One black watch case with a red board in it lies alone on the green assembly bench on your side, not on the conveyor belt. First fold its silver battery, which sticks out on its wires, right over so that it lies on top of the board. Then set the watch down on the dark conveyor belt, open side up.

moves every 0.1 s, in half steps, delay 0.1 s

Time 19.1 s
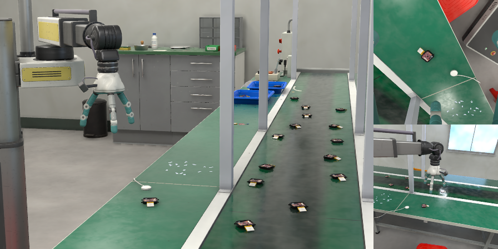C511 R443584689500600500472500596142t500418647i571541647m429541647e431523712

hold
R503500503499506498500t500504500i497498500m503498500
R506500506499518498500t500507500i494497500m506496500
R513500513497538497500t500510500i491495500m509495500
R519500519496558493500t500510500i491495500m509495500
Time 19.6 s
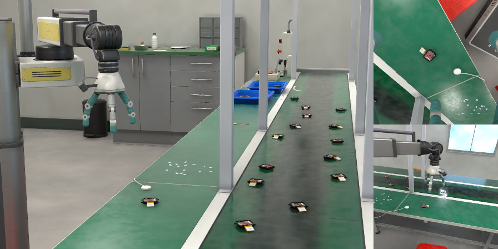C511 R444584690501600498486502599133t500425647i565537647m435537647e432523714

R523498524496572489500t500509500i491495500m509495500
R524498526496578487500t500507500i491495500m509495500
R525498523497580486500t500505500i491495500m509495500
R525498523499580485500t500505500i491495500m509495500
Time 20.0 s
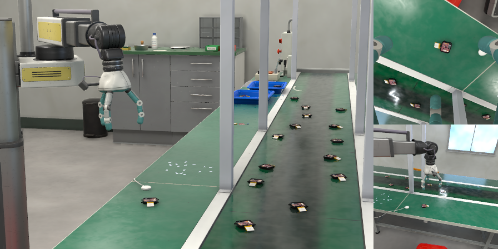C511 R449584695508599493540503592110t500435647i554531647m446531647e432523722

R522496520501582485500t500506500i491494500m509495500
R522496520502582482500t500507500i491494500m509495500
R522496520504580482500t500508500i490494500m510494500
R521494518506580479500t500508500i490495500m510494500
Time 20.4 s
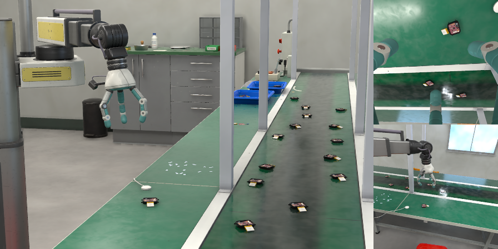C511 R454583700515598488584494554089t500443647i543525647m457525647e432523729

R520494516506580479500t500508500i490494500m510494500
R520494514507578478500t500508500i496498500m504497500
R521494512509578478500t500508500i495497500m505497500
R520494510511578475500t500509500
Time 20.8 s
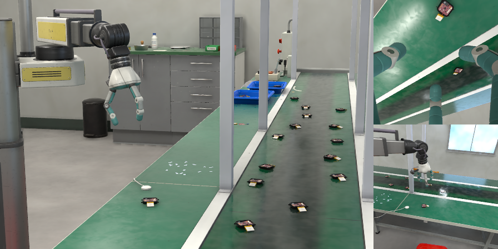C511 R459582702522596482597478498070t500453647i536520647m464520647e432523735

R518492511513578475500t500510500
R518492509513578475500t500503499i495497498m506497498
R517490507514576474500t500506498i490494497m510495497
R518492504516576471500t500502500i499500500m501500500
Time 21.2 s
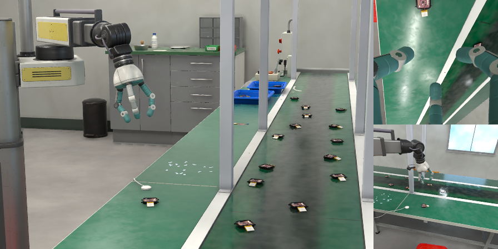C511 R463580704528593477575464445056t500461646i530517646m471517646e432523739

R518490502518576471500m497502501
R517490501517574469500
R516490499518570471500
R514490497518566471500
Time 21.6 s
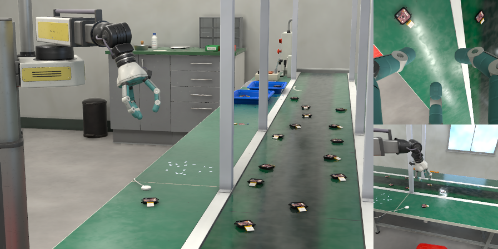C511 R467578704534590472527462412057t500463647i531518647m468518647e432523742

R511492496515552476500i501500500
R507494496511534483500
R505496496506518492500
hold
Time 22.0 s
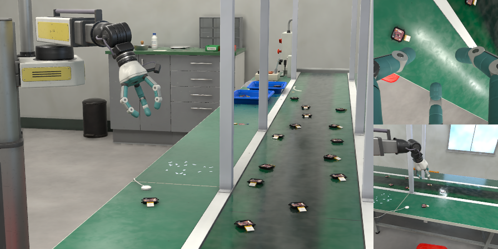C511 R469577703537588470497468405058t500463647i532518647m468519647e432523743

hold
R498500501500500500500
R498502501
R500510500e498510501
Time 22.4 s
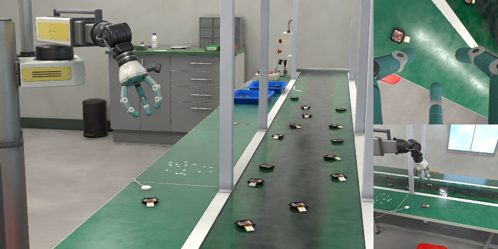C511 R469577703537588469496469405058t500463647i532518647m468519647e432523743

R500520500e500520500
R500530500e500530500
R500538500e500538500
R500548500e503542497
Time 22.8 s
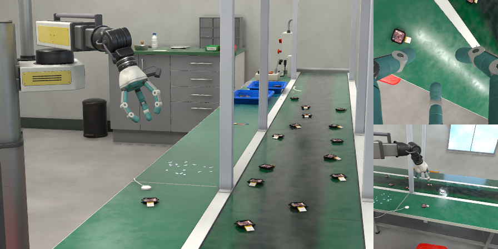C511 R469583703537588469496468405058t500463647i532518647m468519647e432529743

R500556500e505546496
R500558500e505546496
R500556500e503544497
R501554502e500544500
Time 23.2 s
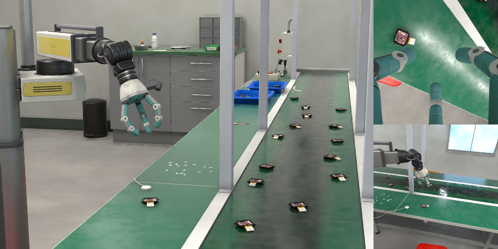C511 R469593703536588470497469405058t500463647i532518647m468519647e432539742

R501554502e502544499
R500554500e501544497
R500554500e499544498
R500554500e499544498
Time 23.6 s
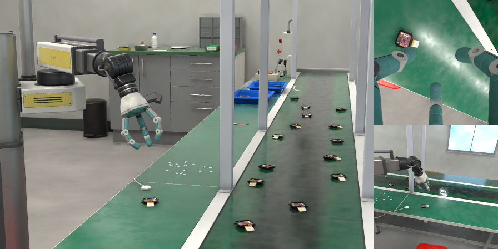C511 R469603703536588470497469405058t500463647i532518647m468519647e432549743

R500554500e499544498
R500552500e499544498
R500556500e501544497
R500554500e501544497
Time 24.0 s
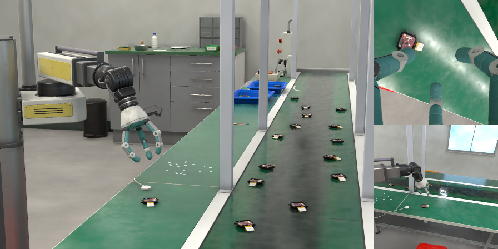C511 R469613703536588470497470405058t500463647i532518647m468519647e432559743

R500556500e501544497
R500552500e500544500
R500554500e501544497
R500552500e500544500
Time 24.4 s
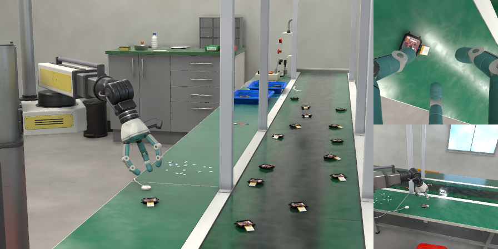C511 R469623703536588470497469405058t500463647i532518647m468519647e432569743

R500554500e501544497
R500554500e501544497
R500550500e500544500
R500542500e495544504
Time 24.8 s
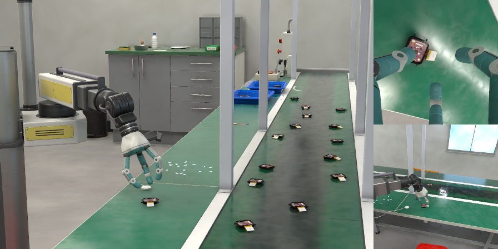C511 R469633703537588470497469405058t500463647i532518647m468519647e432579743

R500532500e495536504
R500518500e498520501
hold
R500500500
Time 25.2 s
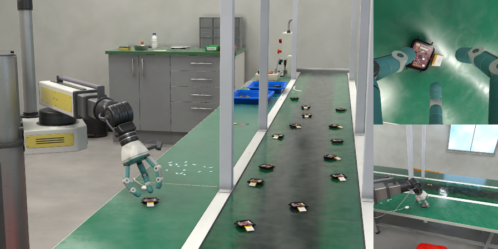C511 R469638703538587469496468405058t500463647i532518647m468519647e432584743

hold
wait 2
R500492500e498494501
R500484500e498486501
R500484500e498484501
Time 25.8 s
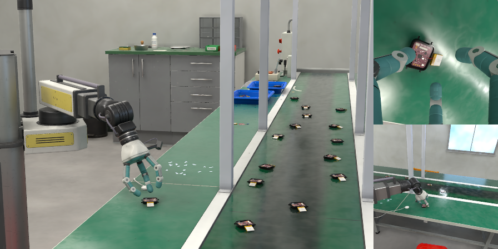C511 R469636703538587469496468405058t500463647i532518647m468519647e432582743

R500492500
hold
hold
hold
R501506502504500505500
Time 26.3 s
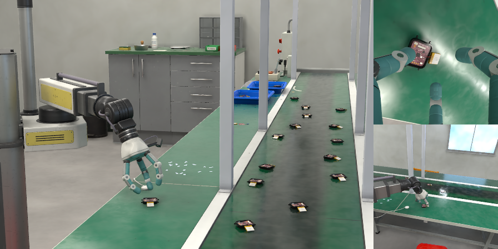C511 R469635703537588469496469405058t500463647i532518647m468519647e432581743

R503514501511498513500
R507522502516496522500
R507526502520496527500
R507524502523496530500
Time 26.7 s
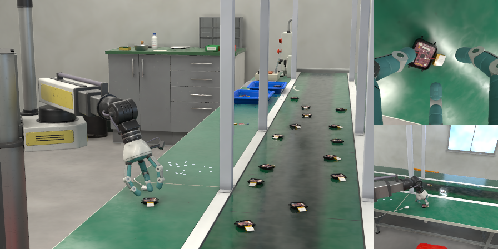C511 R469639704528593478501476403058t500463647i532518647m468519647e439581737

R506518500523496530500
R506512498522498528500
R503508497521500525500
R503504497517500518500
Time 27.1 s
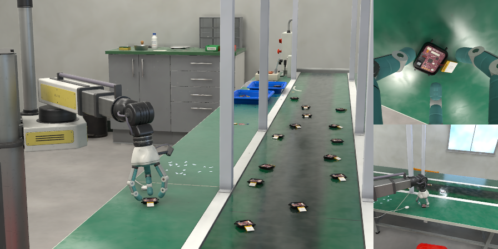C511 R470642704507600494506493400058t500463647i532518647m468519647e451581727

R502502499510500511500
hold
R500500500501500502500
hold
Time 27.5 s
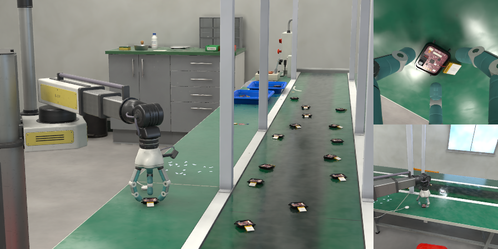C511 R470643704500600500506500400058t500463647i532518647m468519647e454581724

hold
R500500500
R500508500e500508500
R500518500e500518500
R500524500e500524500
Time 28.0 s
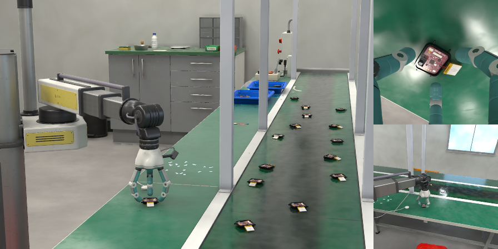C511 R470645704500600500506500400058t500463647i532518647m468519647e454583724

R500516500e500516500
hold
hold
R500502500
hold
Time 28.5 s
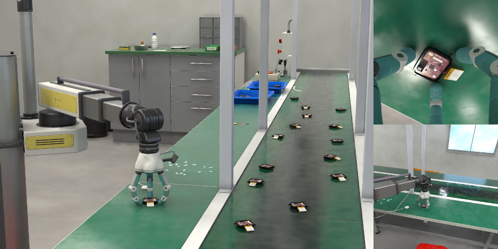C511 R470646704500600500506500400058t500463647i532519646m468519646e454585724

R500500500i501500501
Rm499499501
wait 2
R500500500500504500500t500502500i499499501m501499501
R500500500500506500500t500506500i496498500m504497500
R501500502503508501500t500509500i492496500m507495500
R501500502503508501500t500511500i489495500m509494500
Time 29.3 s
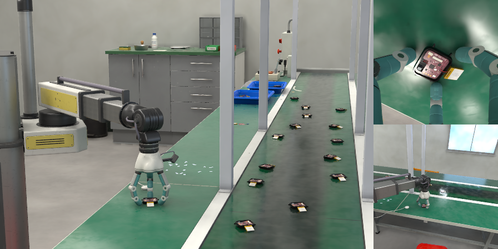C511 R470646704500600499504499400055t500466647i532518647m469519646e454585724

Rt500511500i490494500m510494500
R498500501500502500500t500501500i499500500m501499500
Rt500504498i496497498m504496498
R499502498t500507496i492495496m508494496
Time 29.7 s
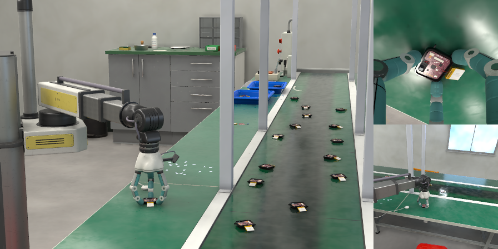C511 R470646705500600500501500400045t500471647i527516647m474517647e454585724

R499500498497500499500t500509496i490494496m510493496
R498498501489502491500t500509497
R492496503477506482500t500510497
R479492501471520478500t500509498i491494497
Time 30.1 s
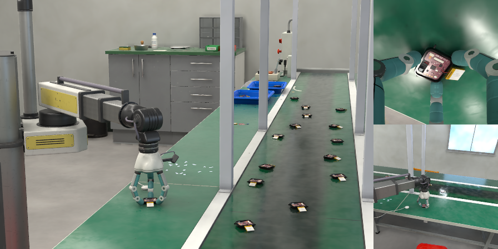C511 R470646705504600495500495400043t500472646i526516646m475516646e450585729

R466488494473534475500
R456486489482546477500
R452488489491554480500
R450494490499556484500
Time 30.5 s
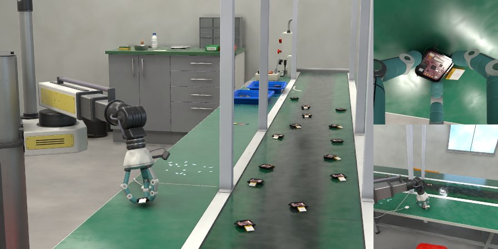C511 R463644703517596477471482406043t500472647i526516646m475516646e437585738

R450496490501556485500
R451498487506558485500
R451500487508558487500
R451502487511556490500
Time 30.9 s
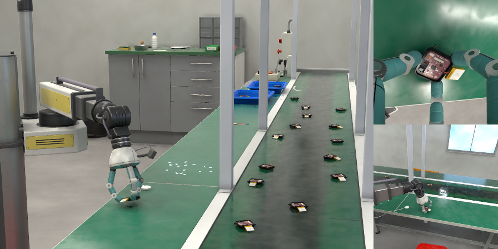C511 R452643700517595472433490426043t500472647i526516646m475516646e428585738

R454504488514556491500
R455508486520554495500
R459510486523550501500
R473512488530536509500
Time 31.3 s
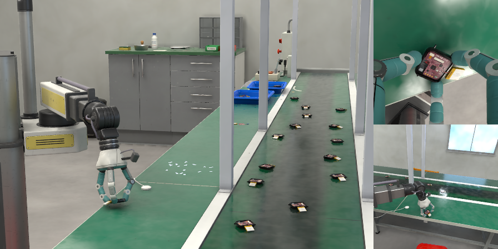C511 R442644697511597478409501458043t500472647i526516646m475516646e423585732

R486510490534522514500
R496506493528510514500
R499502496518502509500
hold
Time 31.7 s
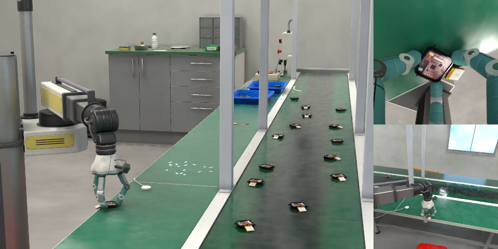C511 R439646696501600498404500472043t500471647i526515646m475516646e427585719

R500500500503498503500
hold
hold
R498500501i492493497m508492497
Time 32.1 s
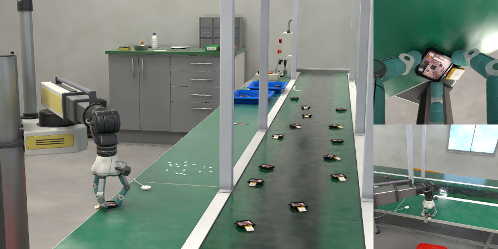C511 R439646696500600500404500472043t500471647i526516646m475516646e428585718

R496500501
R494500502
R494500502
hold
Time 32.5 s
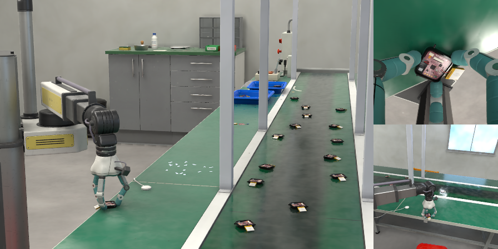C511 R438646696500600500404500472043t500471647i526515646m475516646e427585719

hold
hold
Rt500505499i496497499m504496499
Rt500501500i499500500m501500500
Rt500499500i501500500m499500500
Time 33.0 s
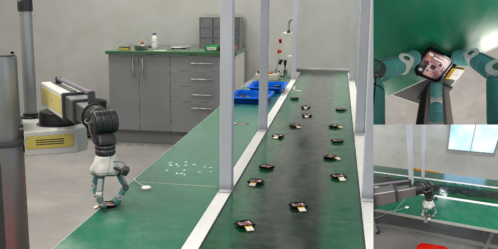C511 R438646696500600500404500472044t500471647i527516646m474516646e427585719

Rt500499500i501500500m499500500
Rt500499500i501500500
Rt500498500i501500500m499500500
Rt500495500i504502500m496502500
Rt500494500i505502500
Ri505503500
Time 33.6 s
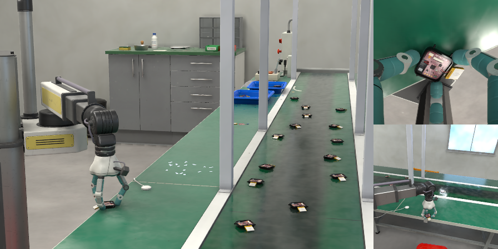C511 R438646696500600500404500472051t500467646i529517646m471518646e427585719

Rt500496501i504502500m500500499
R503500501497500497500
R501500502495502491500m501499500
R499498503490506484500i499499500
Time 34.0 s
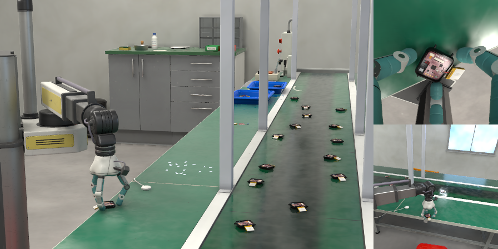C511 R438646696503600498404502472056t500464647i533519646m471518646e425585720

R496494501484510478500t500499500i497499500
R495490504478510474500t500501500m499500501
R495484504478510472500i499499501
R491480503480512471500i500500501
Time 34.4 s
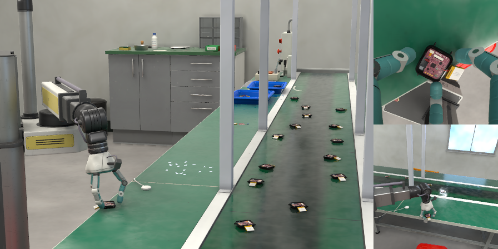C511 R438644697520597484404516478055t500464647i531518646m470518647e416585729

R483476499479512469500m499500500
R478470497477512470500
R473466494477512470500
R473466494481510475500
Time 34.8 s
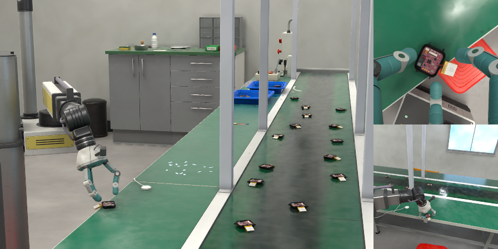C511 R434638695538586467408534483056t500464647i531518647m469518647e402585739

R475472496485508480500
R484480497489504487500
hold
hold
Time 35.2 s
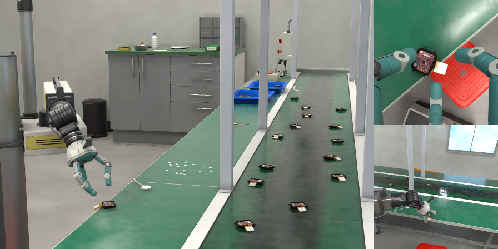C511 R430633695546579459411542483056t500464647i531518647m469518647e396585744

hold
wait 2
R500510500e500510500
R500526500e500526500
R500544500e502540499
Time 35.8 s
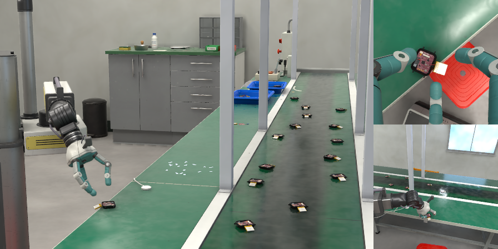C511 R430635694545579459411542483056t500464647i531518647m469518647e396587744

R500552500e503546497
R500550500e502546499
R500540500e499542503
R500524500e499526503
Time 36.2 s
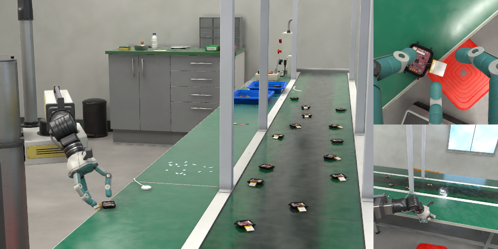C511 R431645694545579460411542483056t500464647i531518647m469518647e396597744

hold
hold
hold
R505500496504492499500
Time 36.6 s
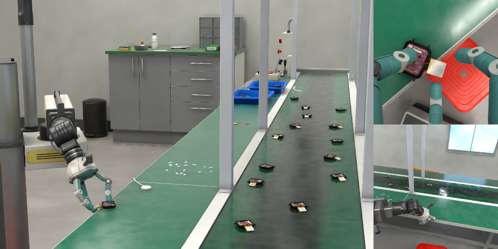C511 R431647694546579459411542483056t500464647i531518647m469518647e396598744

R510502492506480498500
R511502488502468499500
R511500488498462501500
R513498489492462503500
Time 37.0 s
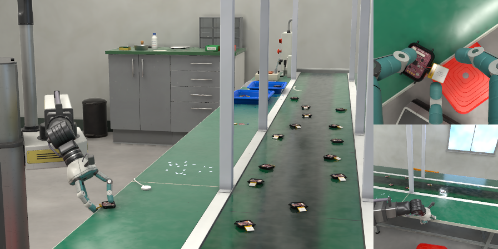C511 R433647693552580469415543469056t500464647i531518647m469518647e395598735

R514498491489464504500
R510498492487472504500
R506498494489480504500
R503498497494488502500
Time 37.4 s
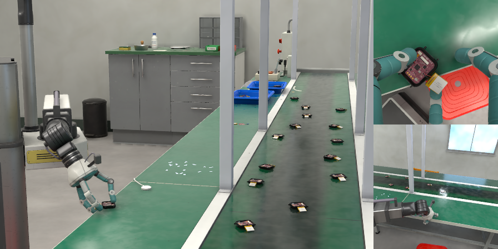C511 R435647691556579475424537447056t500464647i531518647m469518647e395598731

hold
hold
hold
R496500501511496496500t500505500i497498500m503498500
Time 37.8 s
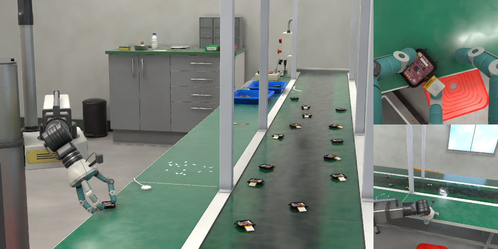C511 R435646691557579476426536443056t500464647i531518647m469518647e395598730

R494500500517492494500t500506500i496497500m504497500
R494500500504502499500t500506500i496497500m504497500
R496498508483514506500t500506500i496497500m504497500
R498496513470522510500i496498500m505497500
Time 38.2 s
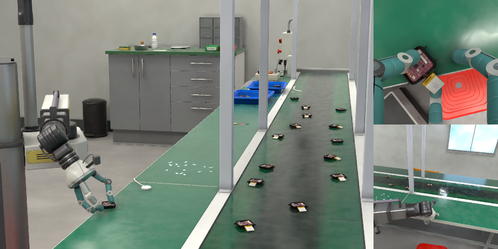C511 R434647691558579479426539445046t500470647i527516647m473516647e394598731

R497496510467522515500t500501500i498499500m502499500
R501494508462520526500t500505498i495497498m505497498
R504492507459516535500t500508497i491495497m509495497
R507490508464512538500t500511496i488494495m511494495
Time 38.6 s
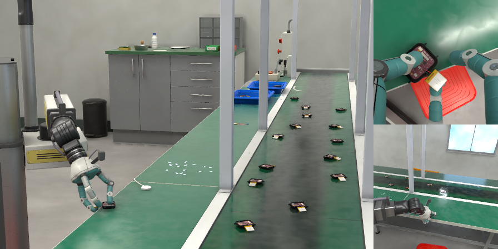C511 R434645693541577451415514450037t500474646i523513646m477513646e402598748

R506490504470508537500i491495497m509495497
R507490502476502536500t500502500i499499500m502499500
R509490501482498536500t500499501i504502502m496500502
R509492501487498536500t500500501m496500502
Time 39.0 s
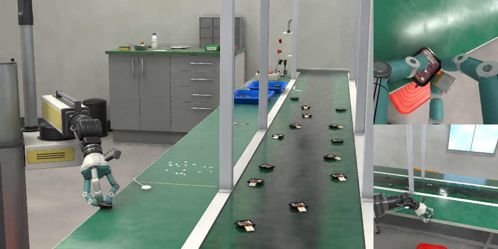C511 R435643693519573435414481453021t500480645i515508643m485510644e413598756

R509492501489498535500m498499501
R507492502492500532500t500497501i502501502m499501501
R505494503494500527500t500494501i504503502m496503501
R504496501497500516500
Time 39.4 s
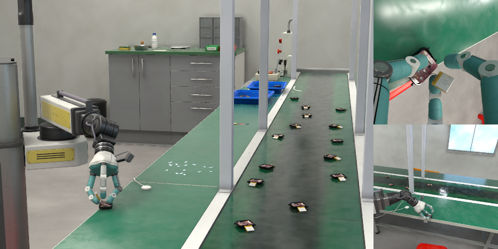C511 R436642693502571429422457455027t500479646i519511645m481510646e422598758

Ri503502501
hold
hold
R501502502501500502500
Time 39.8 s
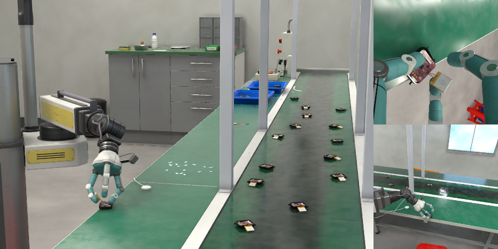C511 R436641693499570429424453455035t500475646i522513647m477513646e423598758

R507502502503504516500t500503500i497498500m503499500
R514502504504508530500t500506501i494496500m506497500
R518500504506510536500t500508501m509495500
R516500503510512537500t500503501m504498500
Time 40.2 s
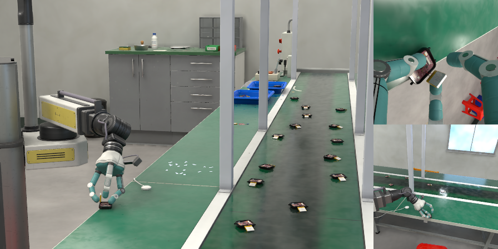C511 R438641694486571431430444457027t500480646i519511647m481511646e433598756

R516502499518520540500t500503500i495497500m504497500
R516500499523524543500t500502499i497498499m503498499
R515494501513512527500t500505498i493496497m507496497
R510490505499498509500t500509496i490494494m511494494
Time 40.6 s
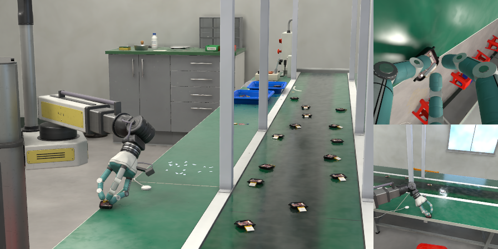C511 R440641695458570443442431457016t500484646i514508646m486508646e450598748

R509488508491492499500i491495495m509495495
R513492506490492495500t500505498
R512496504490494489500t500493503i506504504m493504504
R512500504492494484500
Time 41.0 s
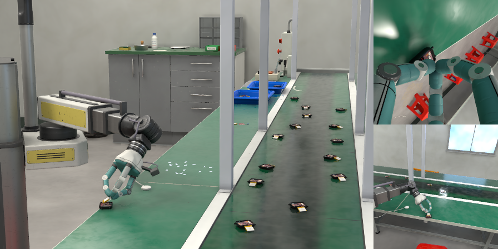C511 R443639696461567437443429459000t500491643i507504642m493504642e449598753

R508504504493494479500t500494503
R503506503495494479500
R501506502497496480500
R500506500499498484500m498499501
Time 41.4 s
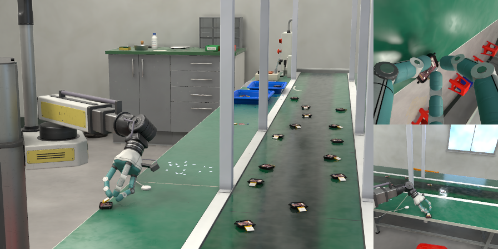C511 R445640696474569432435435460014t500484646i513508646m488509645e443598757

R499504498499498490500
hold
hold
hold
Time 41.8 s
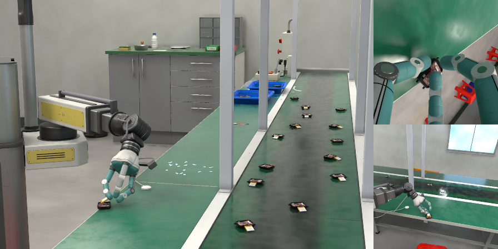C511 R445641696478570432432439459015t500484647i513508646m486507646e441598757

hold
R500490500e500490500
R500472500e498472501
R500456500m501500500e499458503
R500450500e499454503
R501450502e499454503
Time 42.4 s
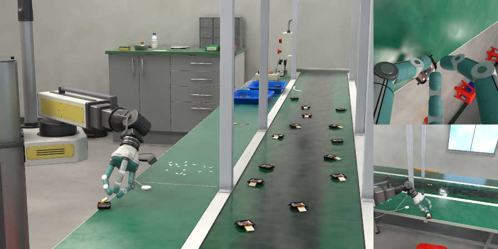C511 R445635696478570432432439459015t500484647i513508646m486507646e441590757

R501460502e498458501
R500476500e499476498
hold
hold
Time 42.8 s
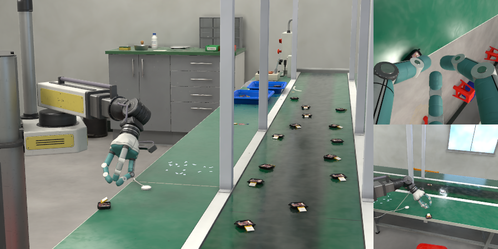C511 R445628696478570432432439459015t500484647i513508646m487507646e441585757

R500502500i501500500m499501500
R498504501501502497500t500496500i504502500m496502500
R496508499504504494500t500493500i507504500m493504500
R493514498507508489500t500490500i509505500m491505500
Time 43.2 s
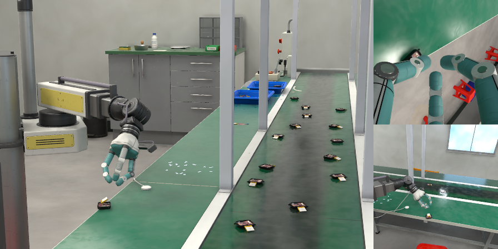C511 R444628696479571433431440459018t500483647i515508646m485508646e441585756

R489520498510512486500t500489500i510506500m490506500
R484524497515514482500t500488500i510506500m490506500
R484528495516518480500t500488500i511506500m489506500
R482530496518520479500t500491500i509505500m491505500
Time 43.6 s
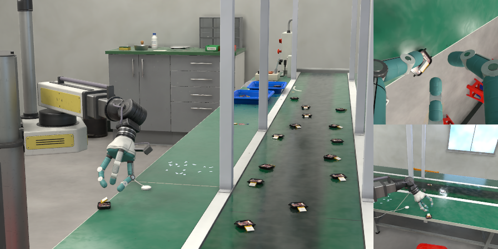C511 R442633696482579441421452461044t500469647i526515646m474515646e437585751

R482530498520520478500
R482526496521520480500
R482524496520522483500
R484522495520522483500
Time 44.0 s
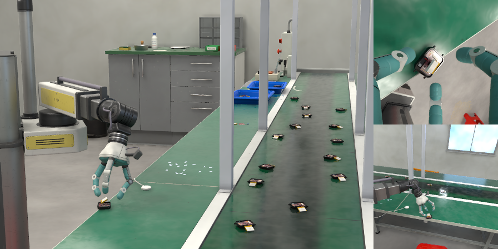C511 R438639695486588455410470469060t500462647i533519646m467519646e432585743

R484520495520524483500
R488518496520524485500
R495516497523522486500
R499514496525516487500
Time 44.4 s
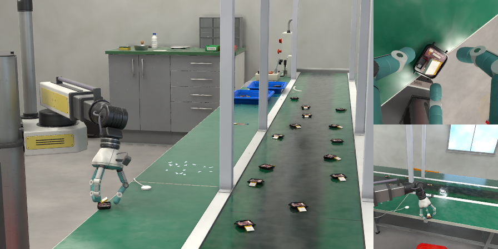C511 R435643695491595471403485482060t500462647i533519646m467519646e428585733

R501512496528510488500
R498510494530504490500
R499506496528502490500
R499504496521500493500
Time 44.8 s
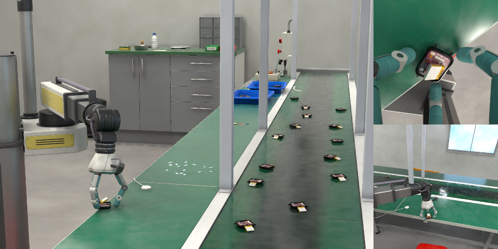C511 R435646695498600492401497486060t500463646i533519646m467519646e425585721

R499500498512500498500
hold
R500500500503500501500t500499500
hold
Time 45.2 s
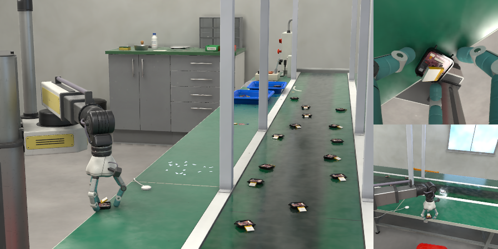C511 R435646694500600500401500486060t500462647i533519646m467519646e425585717

R500500500
Rt500502500i499500501m501499500
Rt500505500i496498501m504498500
Rt500509500i493496500m507496500
R500500500500502500500t500511500i490495500m510495500
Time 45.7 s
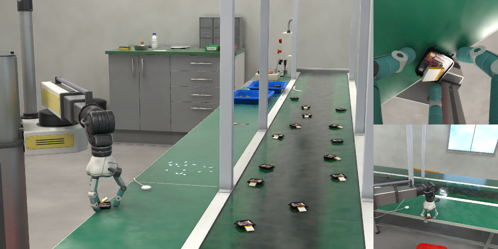C511 R435646694500600500401500486056t500465647i533519646m469518646e425585717

Rt500511500i490494500m510494500
Rt500502500i496498500m504498500
Rt500503498i498498498m503497498
Rt500507497i494495497m507495496
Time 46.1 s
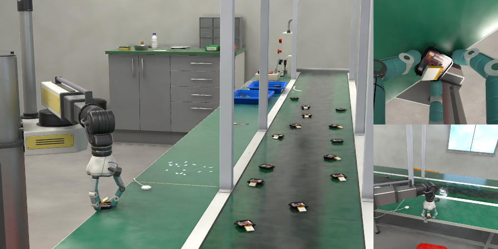C511 R435646694500600500401500487045t500470647i527516647m474516647e425585717

Rt500510496i491494496m509493495
R500498500
R500492500t500510497
R500484500m508493497e500484500
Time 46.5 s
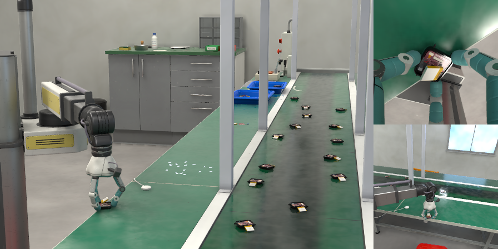C511 R435646694500600500401500487043t500471646i526515646m475515646e425584717

R500482500e500482500
hold
hold
hold
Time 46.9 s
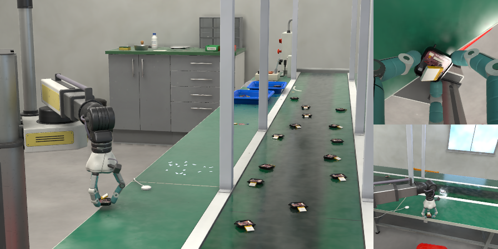C511 R435643694500600500401500487043t500471646i526515646m475515646e425582717

hold
R504500501490500495500i492493497m508491496
R511498502480500492500
R520494504473500488500
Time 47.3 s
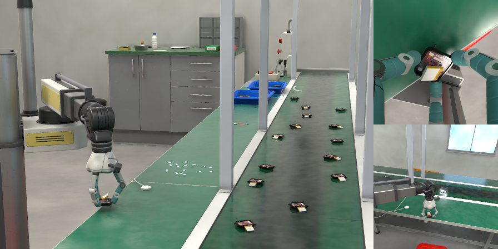C511 R437643694503600493401502487043t500470646i526515646m475514646e424582721

R532488500467500484500
R549482496466500480500
R568478494468500479500
R587478489473500482500
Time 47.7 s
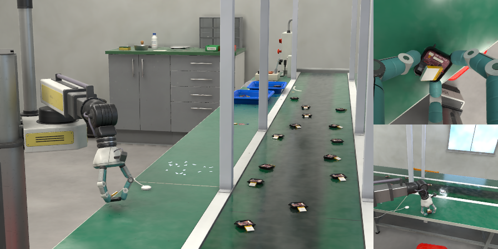C511 R447640693515594470402512486043t500470646i526515646m475514646e425582734

R599478487479498482500
R607482485486498484500i493493498m508492497
R609486484491498486500
R611492484496498489500
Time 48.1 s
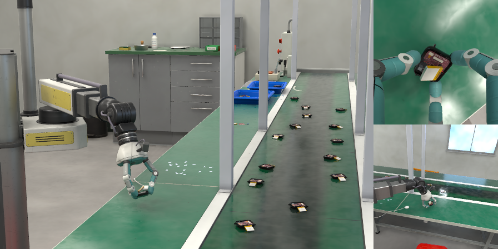C511 R469636690526588460404521483043t500470646i526515646m475514646e439582735

R610494482499498492500
R610498482502498493500
R610500482505498496500
R610504482508498497500
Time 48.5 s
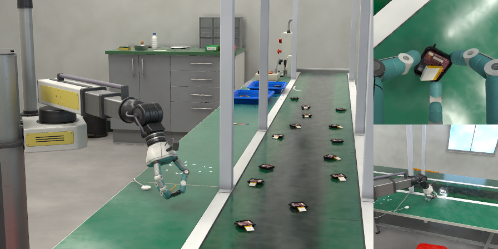C511 R493635686531587461405525482043t500470646i526515646m475514646e458582729

R610506482508498499500
R610508482511498502500
R609514480515500506500
R607518480519500513500
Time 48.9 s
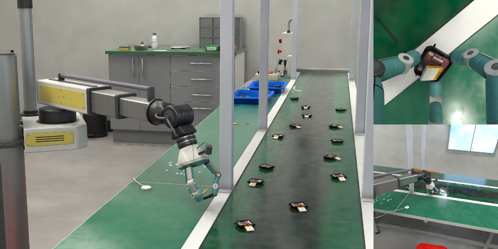C511 R517638682529590469405525484043t500470646i526515646m475514646e481582720

R600522483524498519500
R583522482527498523500i494493497m507492497
R563518485527500525500
R543512490525500525500
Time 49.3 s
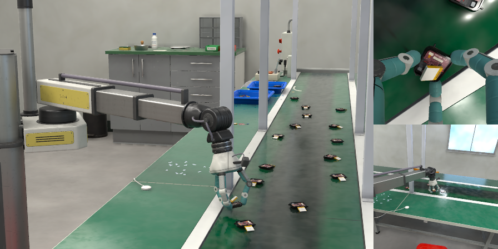C511 R534642680514598486402512486043t500470646i526515646m474514646e507582705

R532508494523500524500
R518504496518500517500
R508500497512500511500
hold
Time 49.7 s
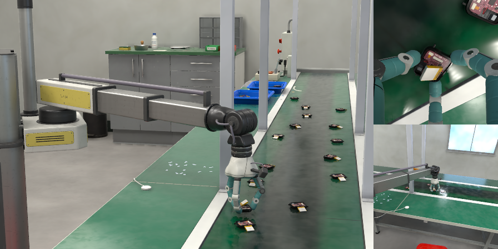C511 R538644679501600500401501487043t500470646i526515646m474514646e519582696

hold
R500500500
R500508500e500508500
R500518500e502518499
R500522500i495493498m507491497e502522499
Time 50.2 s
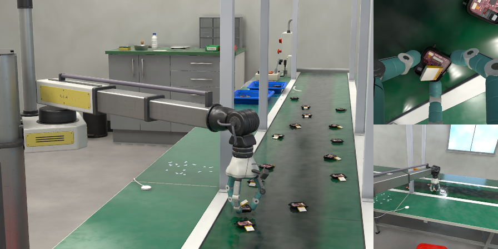C511 R538645679500600500401500487043t500470646i526515646m474514646e519584696

hold
hold
Ri490495496m510495496
hold
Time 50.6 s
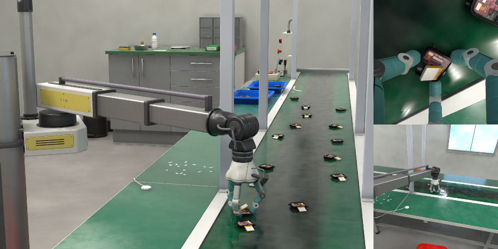C511 R538647679500600500401500487043t500470646i526514646m474514646e519585696

hold
Rt500505498i495497498m505496498
Rt500501500i500499500m500499500
Rt500499500i501500500m499500500
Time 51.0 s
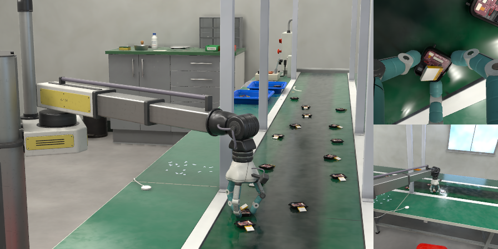C511 R538647679500600500401500487045t500470646i526516646m474515646e519585696

Rt500499500i501500500
Rt500499500i501500500m499500500
Rt500498500i501500500m499500500
Rt500495500i504502500m496502500
Rt500490500i509504500m491504500
Rt500490500m490505500
Rt500494500i508504500m491505500
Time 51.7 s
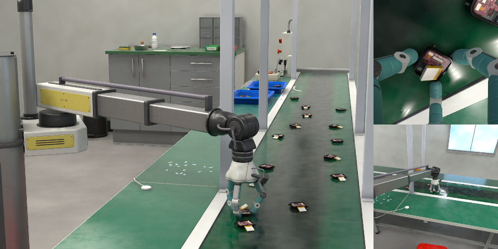C511 R538647679500600500401500487058t500462647i532518646m469518646e519585696

Rt500499500m493504500
Rt500502500i504502501
Ri502502501m500500501
Rm503499501
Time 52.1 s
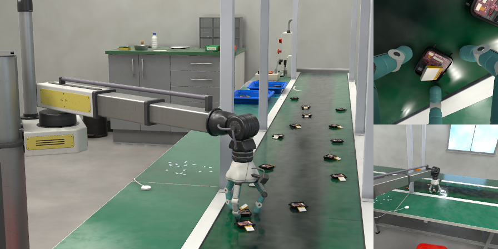C511 R538647679500600500401500487069t500460647i537521646m461522646e519585696

Ri501501501m504498500
Ri500501501m504498500
Rm505498500
R500498500i499500501
R500488500m503499500e500486500
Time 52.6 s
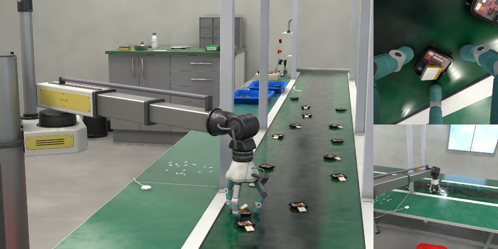C511 R538647679500600500401500487065t500460647i537521647m466520647e519585696

R500470500i499500500m501500500e501470497
R500452500i498499499m499500500e501458497
R500442500e502454499
R500440500e502454499
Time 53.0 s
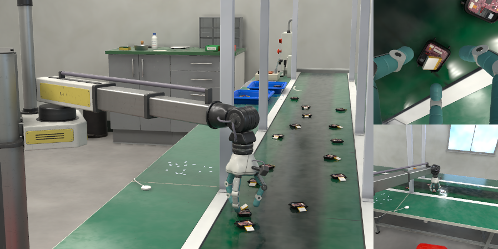C511 R538639679500600500401500487064t500460647i535520647m466520647e519577696

R500440500e502454499
R500442500e502456499
R500446500e502456499
R500456500e502456499
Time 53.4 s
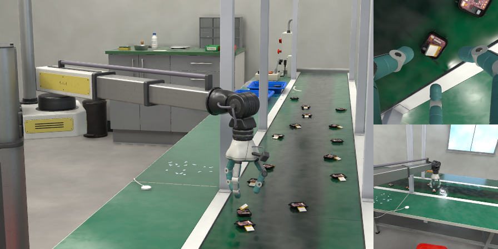C511 R538629679500600500401500487064t500460647i535520646m466520647e519567696

hold
R500494500
hold
hold
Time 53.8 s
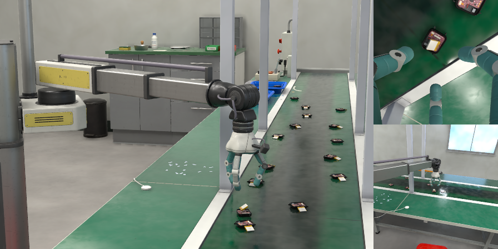C511 R538626679500600500401500487064t500460647i535520646m466520647e519564696

hold
hold
hold
hold
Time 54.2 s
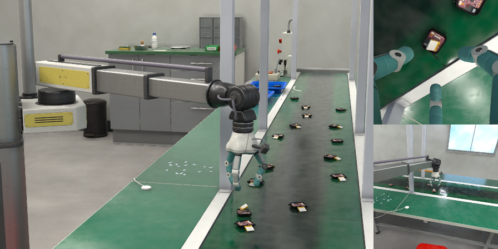C511 R538626679500600500401500487064t500460647i535520646m466520647e519564696

hold
hold
hold
hold
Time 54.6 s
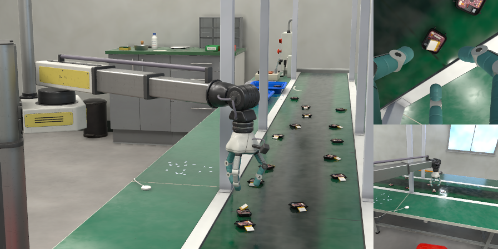C511 R538626679500600500401500487064t500460647i535520646m466520647e519564696

done
